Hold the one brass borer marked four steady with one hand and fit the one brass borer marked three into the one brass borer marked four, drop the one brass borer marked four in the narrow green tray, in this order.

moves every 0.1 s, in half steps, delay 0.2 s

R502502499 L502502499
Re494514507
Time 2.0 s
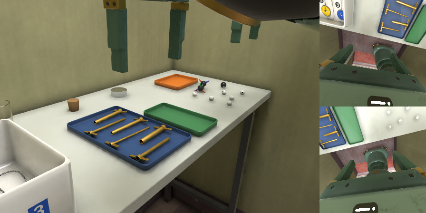C522 R553520408499600500563500578110e612471448 L496522338500600500563500578110e508492271

Re483540516
Re472562520
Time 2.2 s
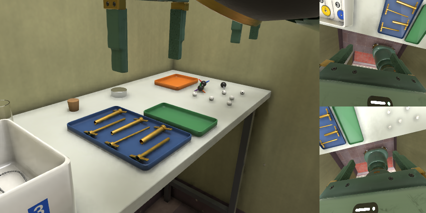C522 R553520408499600500563500578110e612471448 L496522338500600500563500578110e508492271

R500502500e471564518
Re471558508
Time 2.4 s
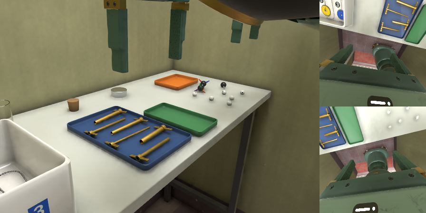C522 R553520408499600500563500578110e611474450 L496522338500600500563500578110e508492271

Re472558505
Re475554502
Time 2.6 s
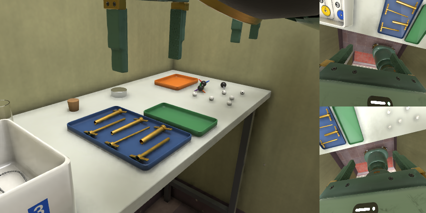C522 R553520408499600500563500578110e608481452 L496522338500600500563500578110e508491271

Re480542499
hold
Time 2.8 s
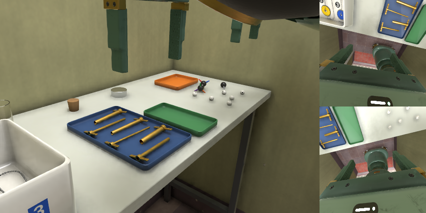C522 R553519408499600500563500578110e605488453 L496522338500600500563500578110e508492271

hold
hold
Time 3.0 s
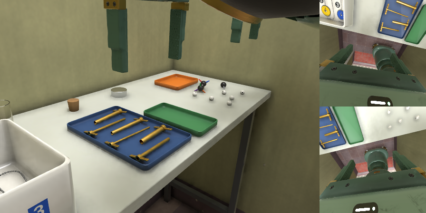C522 R553520408499600500563500578110e603492453 L496522338500600500563500578110e508491271

R495508493496500506460 L502510504500508500460
R486516486488500513460 L501522513500522500460
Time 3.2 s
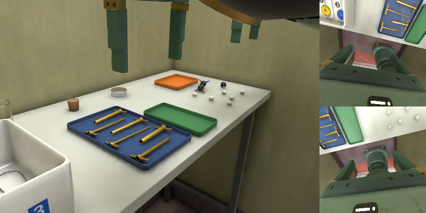C522 R553520408500600500563500578110e602493453 L496522338500600500563500578110e508492271

R466534471472502531460e502582521 L501548530500548500460
R450550456457504548460e505632522 L504572546500574500460
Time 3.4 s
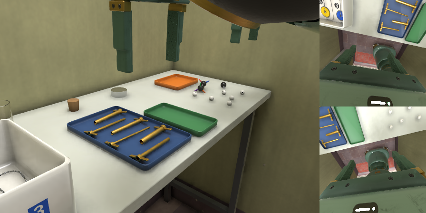C522 R552521407497600498563504578093e602494453 L496523338500600500566500575077e508492271

R439560445448502558460e511674511 L505590554500592500465
R433558441444502564486e521696489 L504596557502600499500
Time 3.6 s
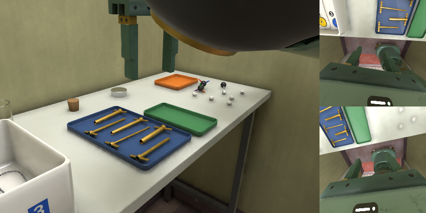C522 R548524404484598487562520576056e602501454 L496528342500600500579500561046e506494273

R432556439443500567500e538704465 L506598558502602499500
R435552442445498566500e552700438 L506596558503600501500
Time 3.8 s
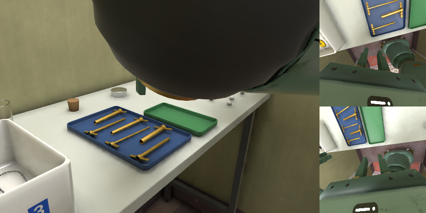C522 R543529400470592474558539572030e603518456 L496535346500600499592500539027e503500278

R441548446447496565500e564688413 L506592556503596501500
R449542454453496560500e565656400 L503582550503586501500
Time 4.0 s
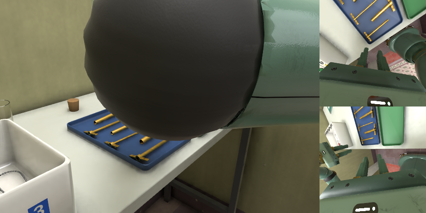C522 R534536392446570454541570558026e606539453 L497548354500600499600500494027e501508283

R465532467466498544500 L502560536503562501500
R479518480481500527500 L502536521503536501500
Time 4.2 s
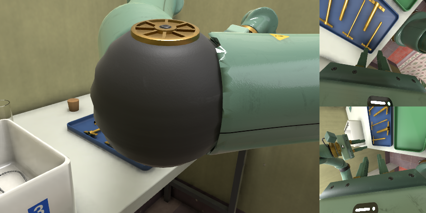C522 R528541387434548442523586545026e612558445 L497557359501600499592499462027e500516288

R492506490490500513500 L501516508501516502500
hold
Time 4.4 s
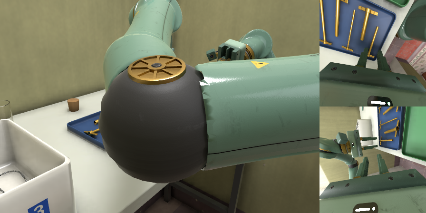C522 R524544384429532437511593535026e618570436 L497562363501600500583500444027e500522292

hold
hold
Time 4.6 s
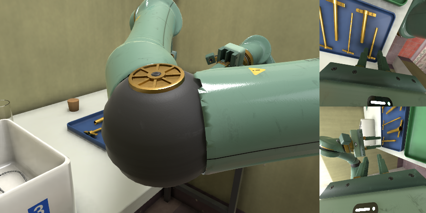C522 R524544383428528436508594533026e619573433 L498564363500600500580500440027e500524293

hold
R502502499
R502504499
R504504498
hold
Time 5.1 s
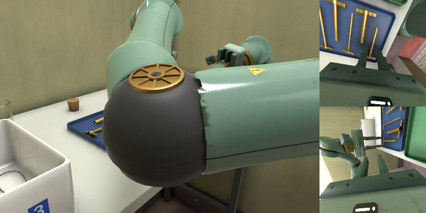C522 R524544383428528436508594533026e619573433 L498564363500600500580500440027e500524293

hold
hold
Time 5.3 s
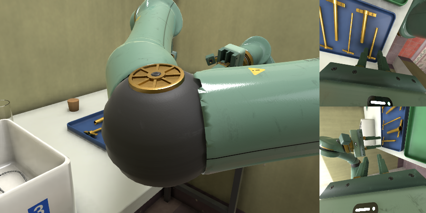C522 R524545383428528436508594533026e620573433 L498564363500600500580500441027e500524293

L499512498
L497524497500502500500
L496538495
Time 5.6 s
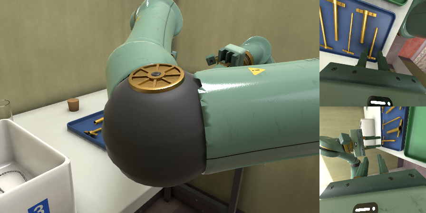C522 R524545383428528436508594533026e620573433 L498564363500600500580500441027e500524293

L496546495
L497544497
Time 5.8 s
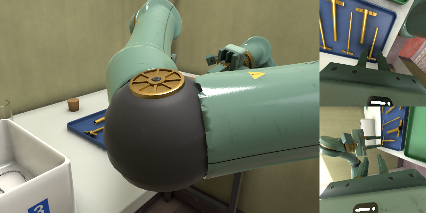C522 R524545383428528436508594533026e620573433 L497566363500600500580500440027e500526293

L499532498
L500518500
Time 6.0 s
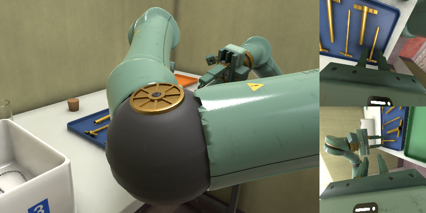C522 R524545383428528436508594533026e620573433 L497570363500600500580500440027e501528292

hold
hold
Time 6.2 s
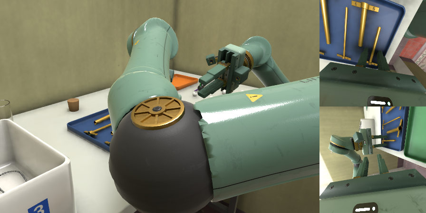C522 R524545383428528436508594533026e620573433 L496574363500600500580500440027e502531292

L502502499500500500473
hold
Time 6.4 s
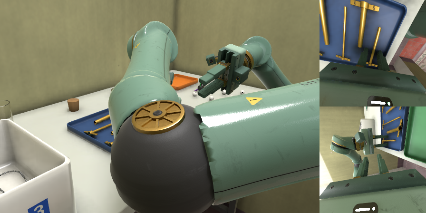C522 R524545383428528436508594533026e620573433 L496575363500600500580500440027e502531292

hold
hold
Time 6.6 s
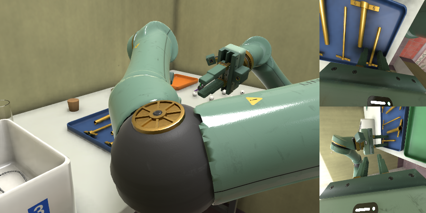C522 R524545383428528436508594533026e620573433 L496575363500600500580500440015e502531292

hold
hold
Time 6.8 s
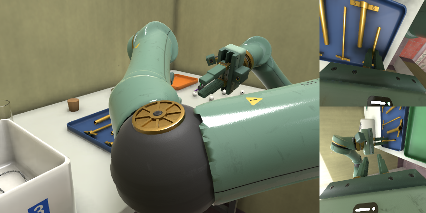C522 R524545383428528436508594533026e620573433 L496575363500600500580500440007e502531292

L500486500
L500470500
L502452499
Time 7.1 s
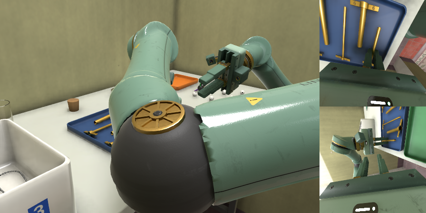C522 R524545383428528436508594533026e620573433 L496575363500600500580500440007e502531292

L501446497500496500500
L499454498500486500500
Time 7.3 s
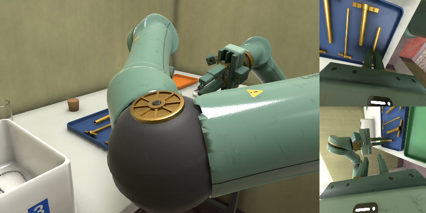C522 R524545383428528436508594533026e620573433 L496571363500600500580500440007e501529292

L499470498498472501500
L500482496494452502500
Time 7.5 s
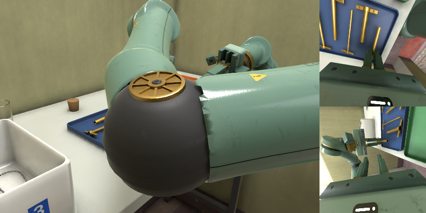C522 R524545383428528436508594533026e620573433 L496565363500600500581500442007e501525292

L500488494494432502500
L500490494492416501500
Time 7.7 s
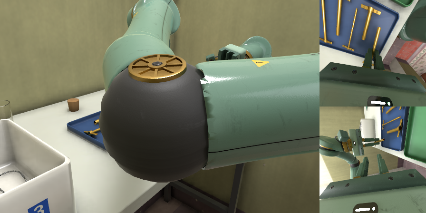C522 R524545383428528436508594533026e620573433 L496562362499600499588500452007e500522292

L501490491491404499500e497466508
L501488493490398497500
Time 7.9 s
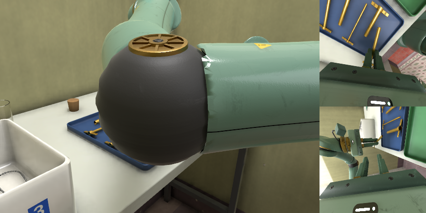C522 R524545383428528436508594533026e620573433 L496561362499600497597500477007e500519292

L501488493490398497500
L501488493490398497500
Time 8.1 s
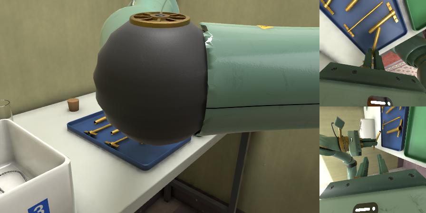C522 R524545383428528436508594533026e620573433 L496560361501600493599500512007e499515293

L504488494491396495500
L504488494494396492500
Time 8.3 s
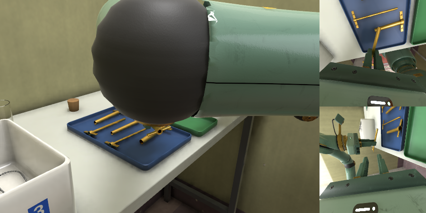C522 R524545383428528436508594533026e619573433 L496558360505599491588500548007e499511294

L503488497494396492500
L503488497496396491500
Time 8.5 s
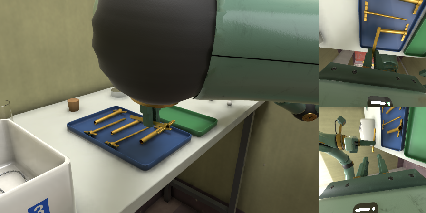C522 R524545383428528436508594533026e619573433 L497557360510599491565500576007e499507293

L504488498499396492500
R498502496 L502488499501400491500
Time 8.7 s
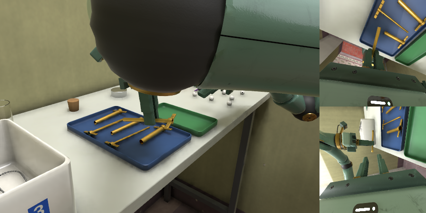C522 R524545383428528436508594533026e619573433 L497556359516599495532500595007e500505292

R493502492 L500490500501404491500
R476504478 L500492500501416493500
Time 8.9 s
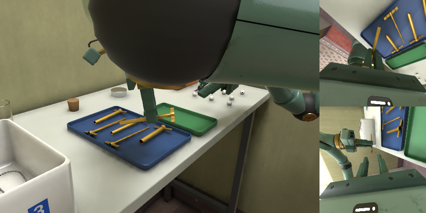C522 R524545383428528436508594533026e619573433 L497554359520598501495500600007e500503289

R458506461 L500492500502430495500
R447506450e455492458 L499494498502452495500
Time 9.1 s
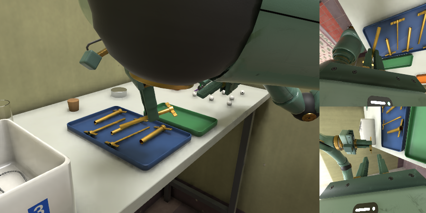C522 R523545383428528436508594533026e619573432 L497553359521598507469500595007e501501285

R445506449 L499496498503470497500e504506483
R455506460 L500500500502486499500
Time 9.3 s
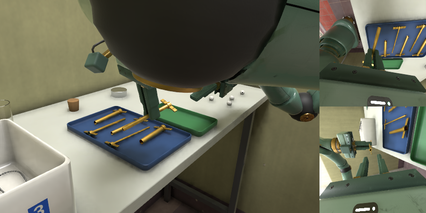C522 R517545378428528436508594533026e615572430 L497552359520597514441500581007e502501282

R469504472
R485504485
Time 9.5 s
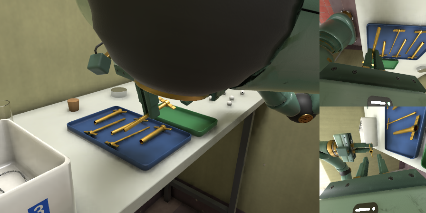C522 R513546374429528436508594533026e610571425 L497552359520597516436500577007e503501280

L502500499500500500500
hold
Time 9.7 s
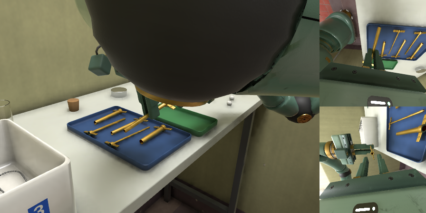C522 R509546370429528436508594533026e607570422 L497552359520597517434500575007e503502280

hold
hold
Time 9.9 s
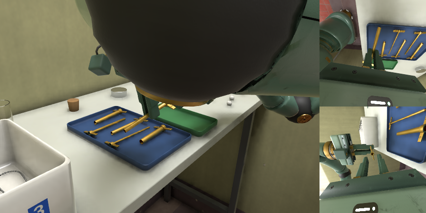C522 R509546370428528436508594533026e607570422 L497552359520597517434500575007e503502280

hold
hold
L502502499
hold
hold
L502502499
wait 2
R500502500
R497502499
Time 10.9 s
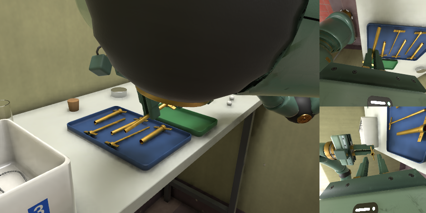C522 R509546370428528436508594533026e607570422 L497552359520597517434500575007e503502280

R491504495
R485506491500502500500
R481508486
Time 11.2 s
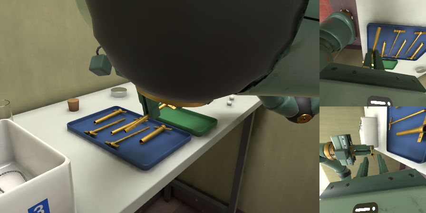C522 R508546370428528436508594533026e607570422 L497552359520597517434500575007e503502280

R483510485
R486508486
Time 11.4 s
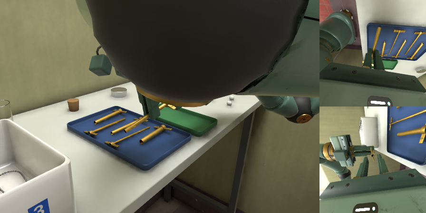C522 R507547369428528436508594533026e606570421 L497552359520597517434500575007e503502280

R490506491
hold
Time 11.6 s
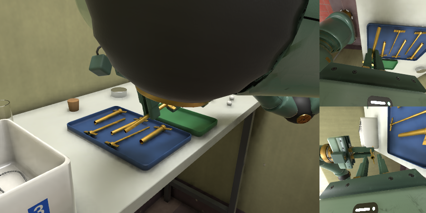C522 R505548367428528437508594533026e605570419 L497552359520597517434500575007e503502280

hold
R502500499500500500474
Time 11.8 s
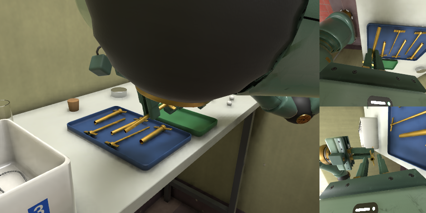C522 R504548366428528437508594533026e604569418 L497552359520597517434500575007e503502280

hold
hold
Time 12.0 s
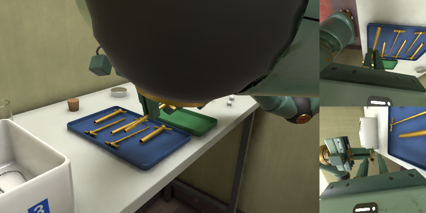C522 R503548366428528437508594533026e604569418 L497552359520597517434500575007e503502280

hold
L502502499500500500519
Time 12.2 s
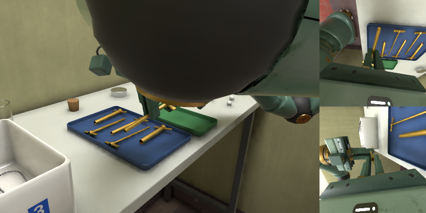C522 R503548366428528437508594533012e604569418 L497552359520597517434500575007e503502280

hold
hold
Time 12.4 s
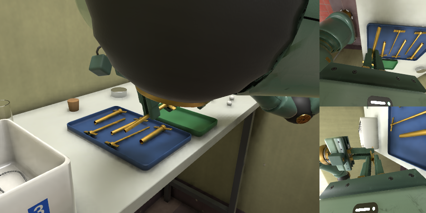C522 R503548366428528437508594533011e604569418 L497552359520597517434500575007e503502280

hold
hold
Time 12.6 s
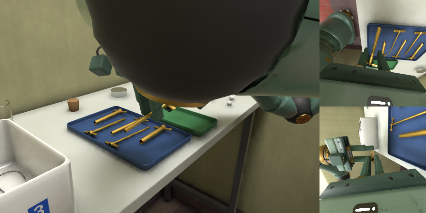C522 R503548366428528437508594533011e604569418 L497552359520597517434500575026e503502280

hold
L499490498
R504500500 L497480497
R521494515496502495500 L495476498
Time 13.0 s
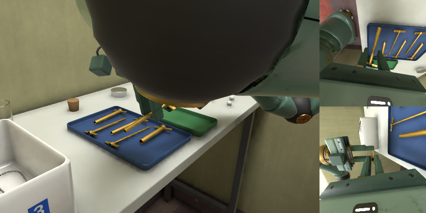C522 R503548366428528437508594533011e604569418 L497552359520597517434500575026e503502280

R543486536488504487500e524512522 L493478503499498503500
R573472563479508480500e544518538 L484486530494496507500
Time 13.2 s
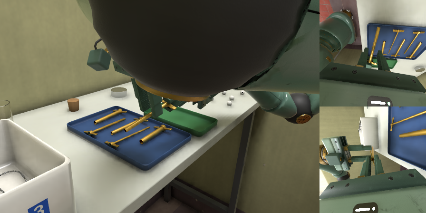C522 R504548366428528437508594533011e604569418 L496550359520597517434500575026e503501280

R596462582473510476500e558518552 L475498560489492511500
R604462589470510475500e564514556 L468520585486490514500
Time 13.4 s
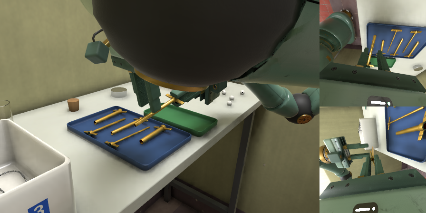C522 R509546371428529437514595527011e606570421 L495547360518597517433500574026e503500280

R596466582471508477500e558510547 L461542596485488517500
R562478550481506484500 L460562597485488517500
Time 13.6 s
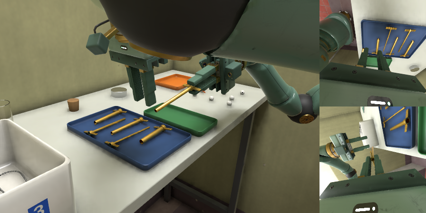C522 R517543378428529437521596520011e612572426 L493547365516598514432500573026e502498287

R528490521 L461572594485490517500
R509498505497500497500 L469566573488492513500
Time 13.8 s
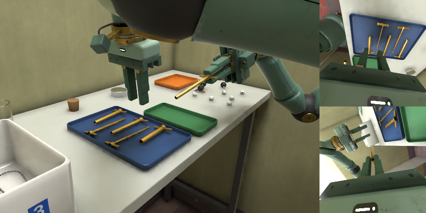C522 R529538388428528437531595507011e619574431 L488552377508599507428501569026e500497300

R503500501 L482550546493494509500
L491528521
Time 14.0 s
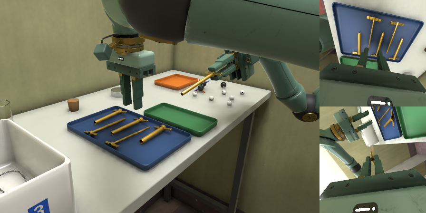C522 R531537389428528437533594505011e621574432 L485558384504600503426501567026e501499313

R501500497
L500502500501500502500
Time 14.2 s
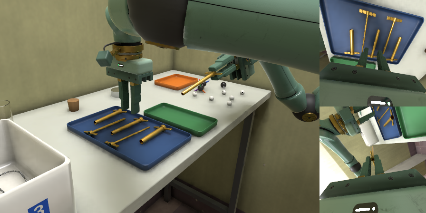C522 R531537390428528436533594504011e621574433 L482564390501600499424501565026e502502321

hold
hold
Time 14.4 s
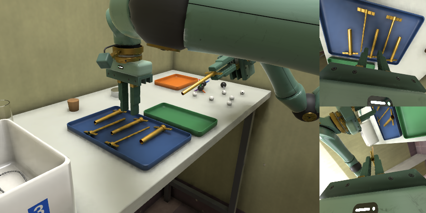C522 R531537389428528436533594504011e621574433 L482564391501600500424501565026e502503322

hold
L500512500
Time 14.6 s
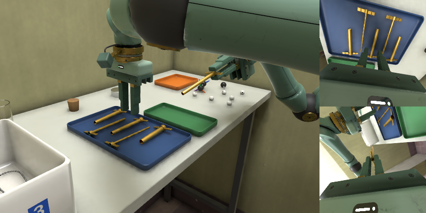C522 R531537389428528436533594504011e621574433 L482564391500600500424500565026e502503322

L503524501
L503538501
L503542501
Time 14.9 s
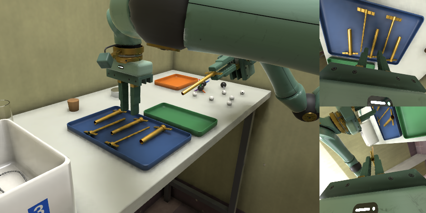C522 R531537389428528436533594504011e621574433 L482565391500600500424500565026e502503322

L500538500
L500530500
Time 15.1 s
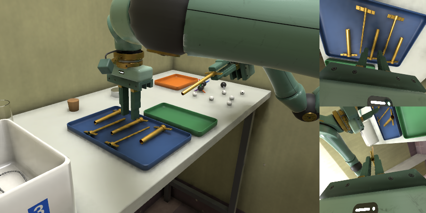C522 R531537389428528436533594504011e621574433 L482567391500600500424500565026e502505322

L500516500
L502506499
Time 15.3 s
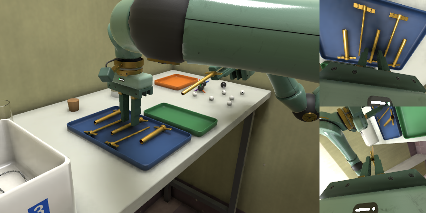C522 R531537389428528436533594504011e621574433 L482572391500600500424501565026e502507323

hold
L502500499501500502474
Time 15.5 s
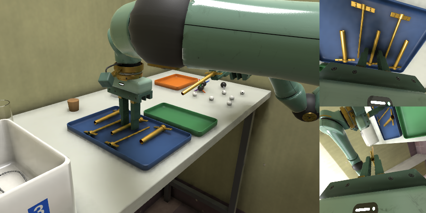C522 R531537389428528436533594504011e621574433 L482574391500600500424500565026e502508323

hold
L500502500500500500500
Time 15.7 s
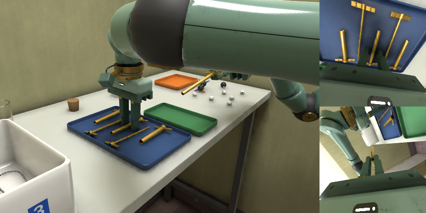C522 R531537389428528436533594504011e621574433 L482574391500600500424500565026e502508323

hold
hold
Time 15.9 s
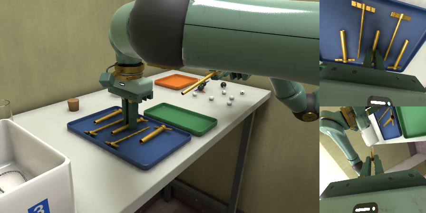C522 R531537389428528436533594504011e621574433 L482574391500600500424500566008e502508323

hold
L502488499
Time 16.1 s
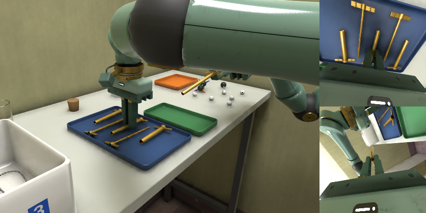C522 R531537389428528436533594504011e621574433 L482574391500600500424500566008e502508323

L501474497
L505454491502502499500
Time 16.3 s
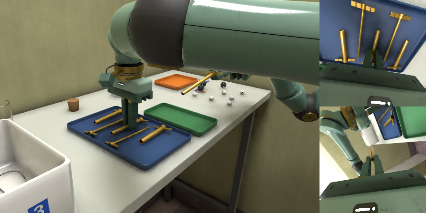C522 R531537389428528436533594504011e621574433 L482574391500600500424500566008e502508323

L512444476505504496500
L527436439511506489500
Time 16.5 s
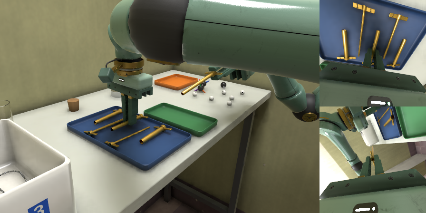C522 R531537389428528436533594504011e621574433 L482571391500600500424500566008e502507322

L544436402515510483500
R498502496 L555444380518514480500
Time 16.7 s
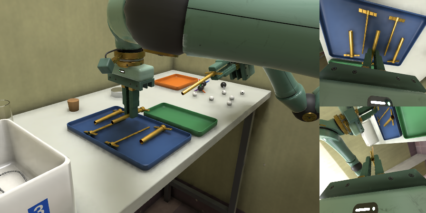C522 R531537390428528436533594504011e621574433 L484564388501600503426499567008e501504319

R496502495 L557458380519514477500
R491506493 L546472408514512481500
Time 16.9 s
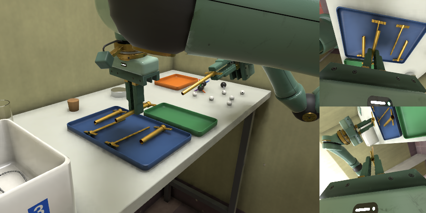C522 R531537389428528436533594504011e621574433 L489558377507599509428499570008e500501305

R484508487 L531482440507508486500
R479510487 L516494472
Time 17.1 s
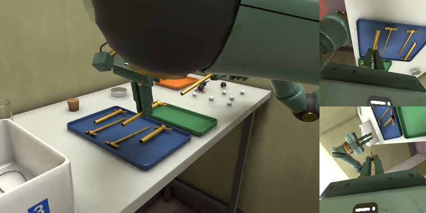C522 R530537389428528436533594504011e621574432 L494554365515598515432499573008e501501289

R479508487 L506500489501502497500
R485508491
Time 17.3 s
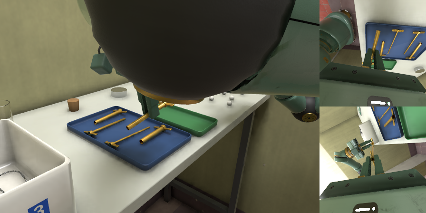C522 R528538387428528436533594504011e620574432 L497552360518597517433500575008e502502281

R491506493
hold
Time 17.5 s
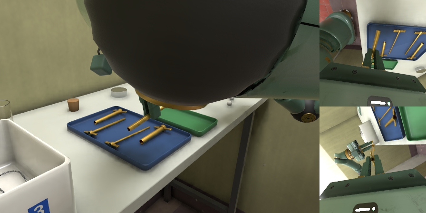C522 R526539386428528436533594504011e618574431 L497552359519597517434500575008e503502280

R499502498
hold
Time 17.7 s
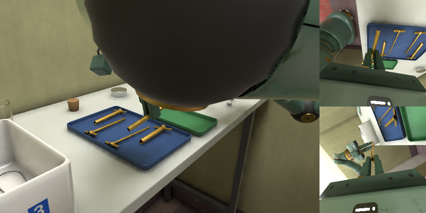C522 R525540386428528436533594504011e617574430 L497552359519597517434500575008e503502280

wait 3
R501504497
R498506496
R495506493
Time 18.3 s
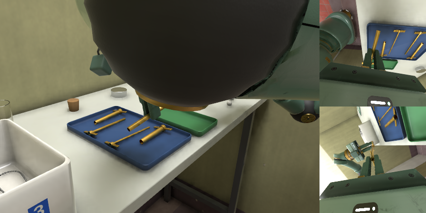C522 R525540386428528436533594504011e617574430 L497552359519597517434500575008e503502280

R495504493
R496502495
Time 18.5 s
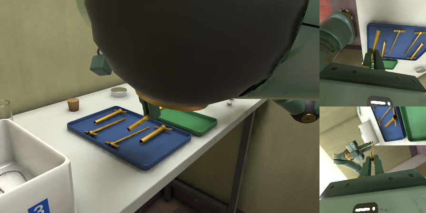C522 R525540385428528436533594504011e617574429 L497552359519597517434500575008e503502280

R498502496
hold
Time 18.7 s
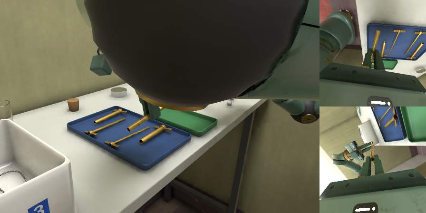C522 R524540385428528436533594504011e617574429 L497552359519597517434500575008e503502280

hold
hold
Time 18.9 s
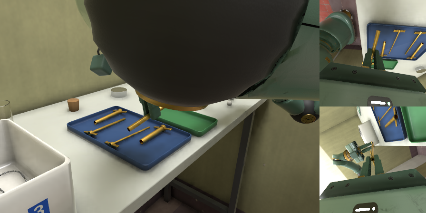C522 R524540384428528436533594504011e617574429 L497552359519597517434500575008e503502280

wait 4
R502502499
hold
R499504498
R496504495
R495504493
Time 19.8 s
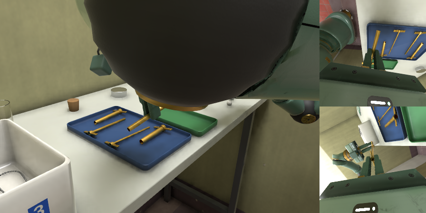C522 R524541384428528436533594504011e617574429 L497552359519597517434500575008e503502280

R496502495
R498502496
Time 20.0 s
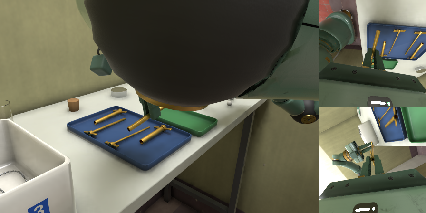C522 R524541384428528436533594504011e616574428 L497552359519597517434500575008e503502280

R499502498
hold
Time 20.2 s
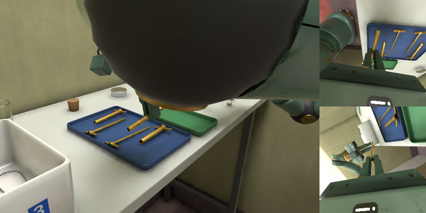C522 R523541383428528436533594504011e616574428 L497552359519597517434500575008e503502280

hold
R497502497e494500492
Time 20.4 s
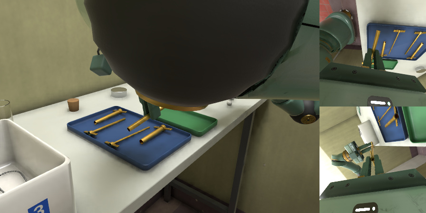C522 R523541383428528436533594504011e616574428 L497552359519597517434500575008e503502280

R492504490
R478510479
R468514470
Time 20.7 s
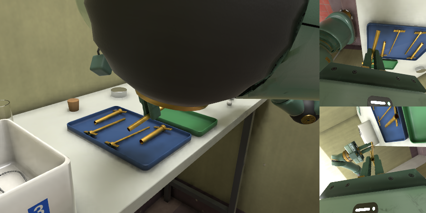C522 R522541383428528436533594504011e616574427 L497552359519597517434500575008e503502280

R461516464
R461518462
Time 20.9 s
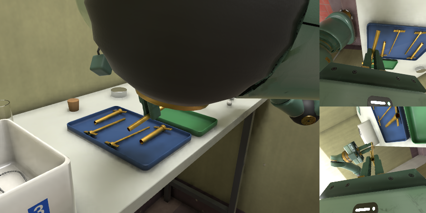C522 R520542381428528436533594504011e614574426 L497552359519597517434500575008e503502280

R459518463e472496464
R460516465e474496463
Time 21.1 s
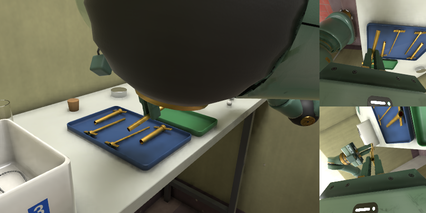C522 R517543378428528436533594504011e612573423 L497552359519597517434500575008e503502280

R466514469e476494469
R472512475
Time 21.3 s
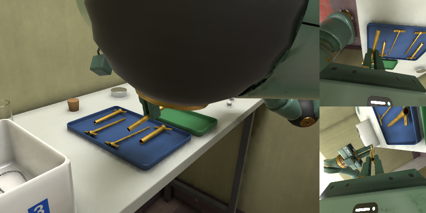C522 R512545374428528436533594504011e609573420 L497552359519597517434500575008e503502280

R482508482
R491504489e493492503
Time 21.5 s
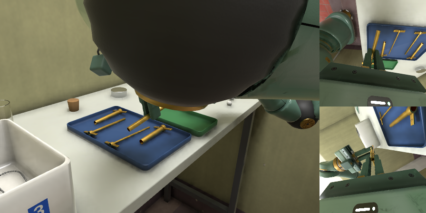C522 R508547370428528436533594504011e606572416 L497552359519597517434500575008e503502280

R495504493e496492512
R496504495e496492512
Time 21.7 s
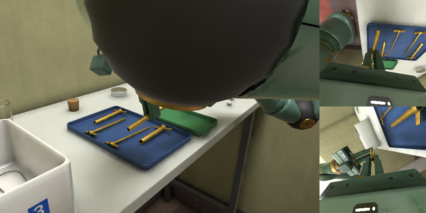C522 R506548368428528436533594504011e605572414 L497552359519597517434500575008e503502280

R496504495
R496502495 L503500501
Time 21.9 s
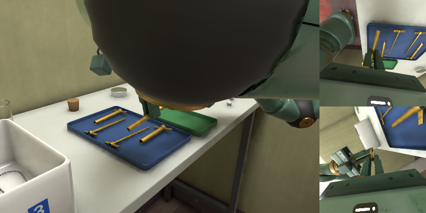C522 R505548368428528436533594504011e605571416 L497552359519597517434500575008e503502280

hold
hold
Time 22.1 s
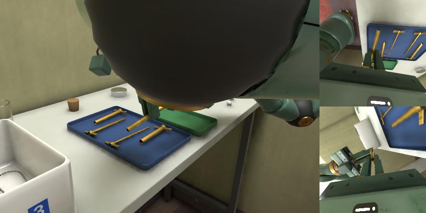C522 R504548367428528436533594504011e604571416 L497552359519597517434500575008e503502280

hold
R498504496500500500515
hold
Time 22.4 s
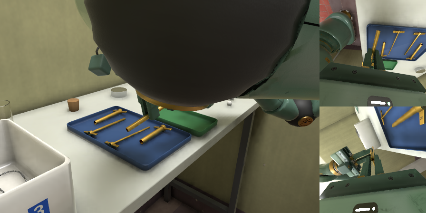C522 R504548367428528436533594504011e604570416 L496552359519597517434500575008e503502280

hold
hold
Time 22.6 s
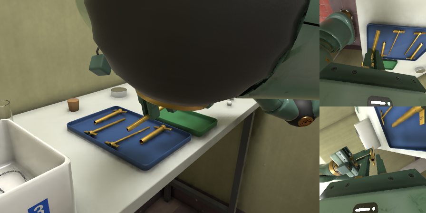C522 R504548367428528436533594504027e604571416 L497552359519597517434500575008e503502280

R509498505
R519494516
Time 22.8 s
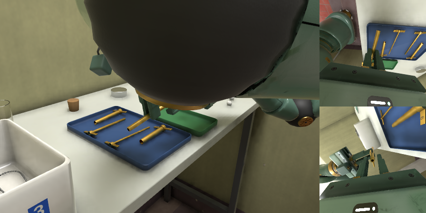C522 R504548367428528436533594504026e604570416 L497552359519597517434500575008e503502280

R543488521
R574482517501498502500
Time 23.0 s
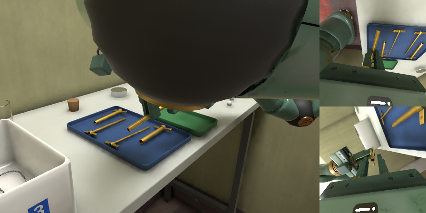C522 R505548367428528436533594504026e604571416 L497552359519597517434500575008e503502280

R604478496503496501500e551526529 L503502501
R627478467505494502500e557530518 L503502503498504501500
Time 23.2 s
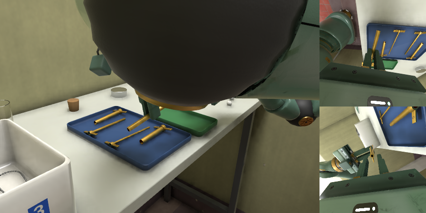C522 R510546370428528437533594504026e607571419 L497552359519597517434500575008e503502280

R633480445503494503500e552528507 L510506520497520503500
R627484440503494503500e546522501 L524512548497546508500
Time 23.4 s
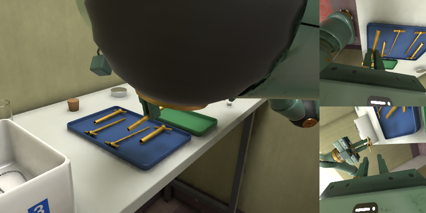C522 R522544369429528436532594506026e612574422 L497552360519597517434500575008e503502280

R599490451503494503500e530516499 L537520575494570511500
R555494471 L545524594493586516500
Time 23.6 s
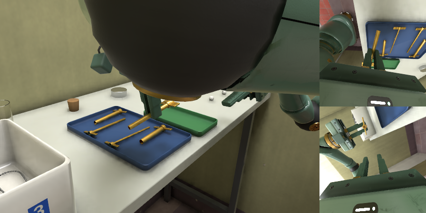C522 R532542364429528435531595507026e618577423 L498552361519597515438500579008e502502282

R521500487 L547526604497594519500
L547526608501598519500
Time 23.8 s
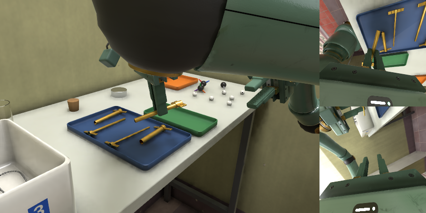C522 R544541358430528435530595509026e622579423 L502555371518598506466501594008e500502292

L547524608505596517500
R502500499 L547526604507592517500
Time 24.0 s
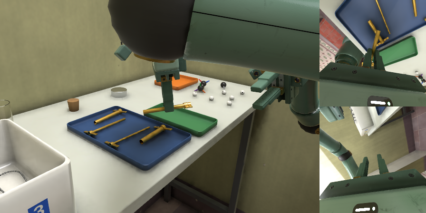C522 R545541358430529434530595509026e622579423 L506557379514599500492501600008e500502307

L537520586508574514500
L523514557508550510500
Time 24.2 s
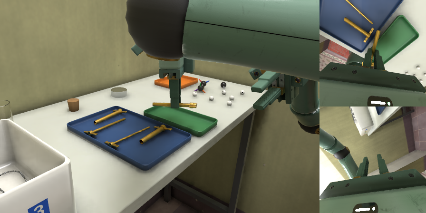C522 R545541358430529434530595510026e622579423 L512560393506600497534501594008e502505320

L511506528507526506500
hold
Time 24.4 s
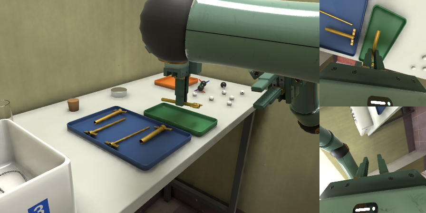C522 R545541358430529434530595510026e622579423 L515562402501600498556501583008e505508330

hold
L500502500
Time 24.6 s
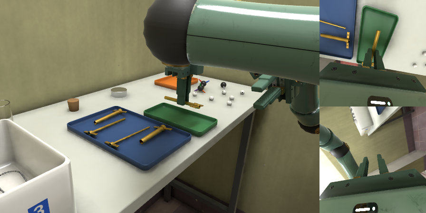C522 R545541358430529434530595510026e622579423 L516562404500600500562500578008e506509332

hold
L502504499
L502510499
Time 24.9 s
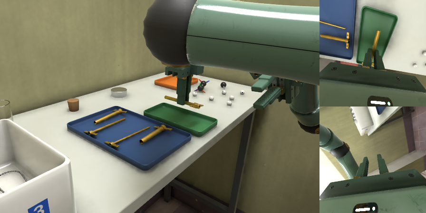C522 R545540358430529434530595510026e622579423 L516562404500600500562500578008e506509332

L502520499
L500532500
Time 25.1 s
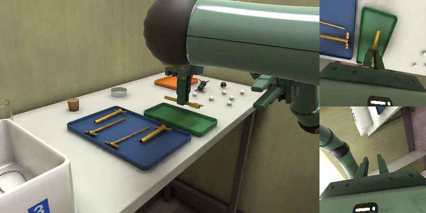C522 R545541358430529434530595510026e622579423 L516563404500600500562500578008e506509333

L499538498
L499540498
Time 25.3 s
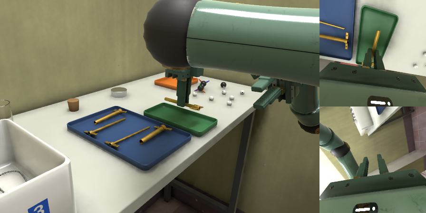C522 R545541358430529434530595510026e622579423 L516564404500600500562500578008e506510333

L502536499
L502526499
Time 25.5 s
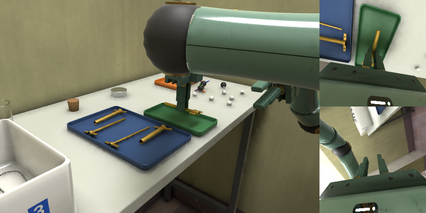C522 R545541358430529434530595510026e622579423 L516568404500600500562500579008e506513333

L502516499
hold
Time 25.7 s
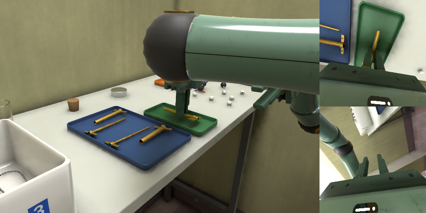C522 R545541358430529434530595510026e622579423 L516572404500600500562500578008e506515333

L500502500500500500518
hold
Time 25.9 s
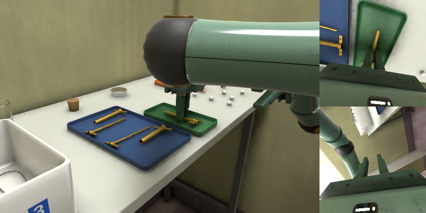C522 R545541358430529434530595510026e622579423 L516574404500600500562500578008e506516332

hold
hold
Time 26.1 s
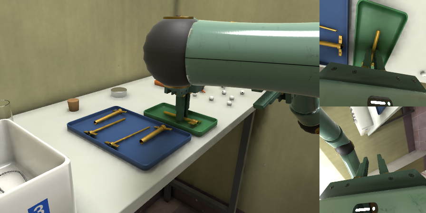C522 R545540358430529434530595510026e622579423 L516574404500600500562500578023e506516333

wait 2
L502488499
L502470499
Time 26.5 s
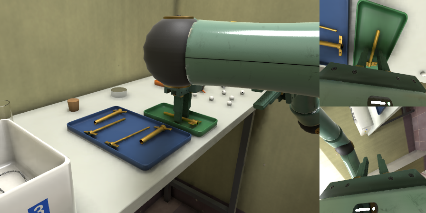C522 R545541358430529434530595510026e622579423 L516574404500600500562500578026e506516333

L500444500
L502428499
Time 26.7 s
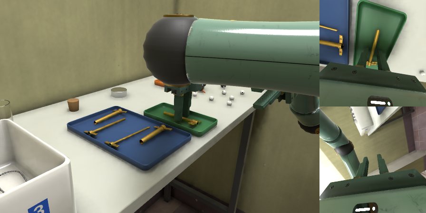C522 R545541358430529434530595510026e622579423 L516572404500600500562500578026e506516333

L502418499
L502420499
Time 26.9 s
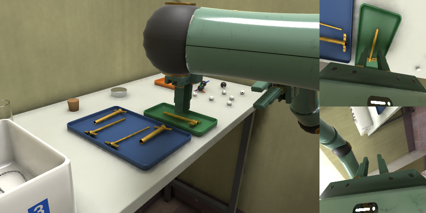C522 R545541358430528434530595510026e622579423 L516566404500600501562500578026e505512332

L500436500
L500458500
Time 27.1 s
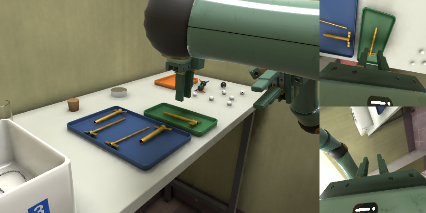C522 R545540358430528434530595510026e622579423 L516557404500600501562500578026e506507332

L499480498
hold
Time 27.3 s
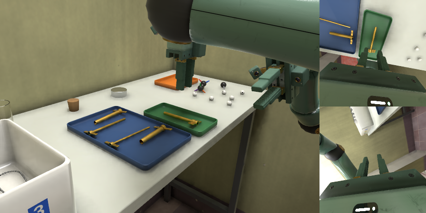C522 R545540358430528434530595510026e622579423 L516551404500600501562500579026e506502332

hold
L502502499
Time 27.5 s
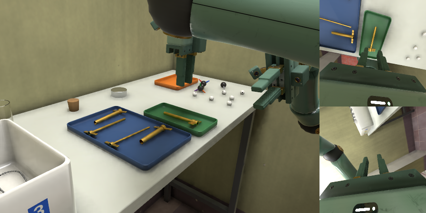C522 R545541358430528434530595510026e622579423 L516549404500600500562500578026e507500333

hold
hold
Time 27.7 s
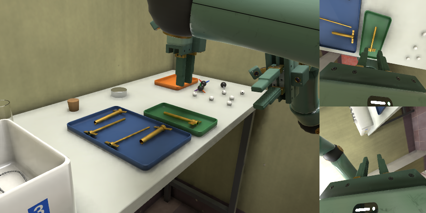C522 R545541358430529434530595510026e622579423 L516549404500600500562500578026e507500332

hold
hold
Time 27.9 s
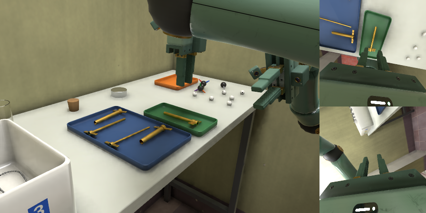C522 R545541358430529434530595510026e622579423 L516549404500600500562500578026e507500333

hold
hold
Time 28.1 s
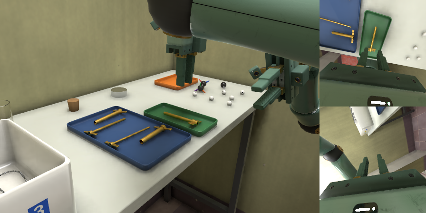C522 R545541358430529434530595510026e622579423 L516549404500600500562500578026e507500333

hold
hold
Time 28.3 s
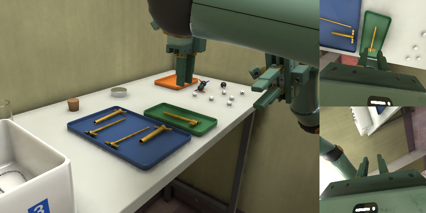C522 R545541358430529434530595510026e622579423 L516549404500600500562500578026e507500333

done
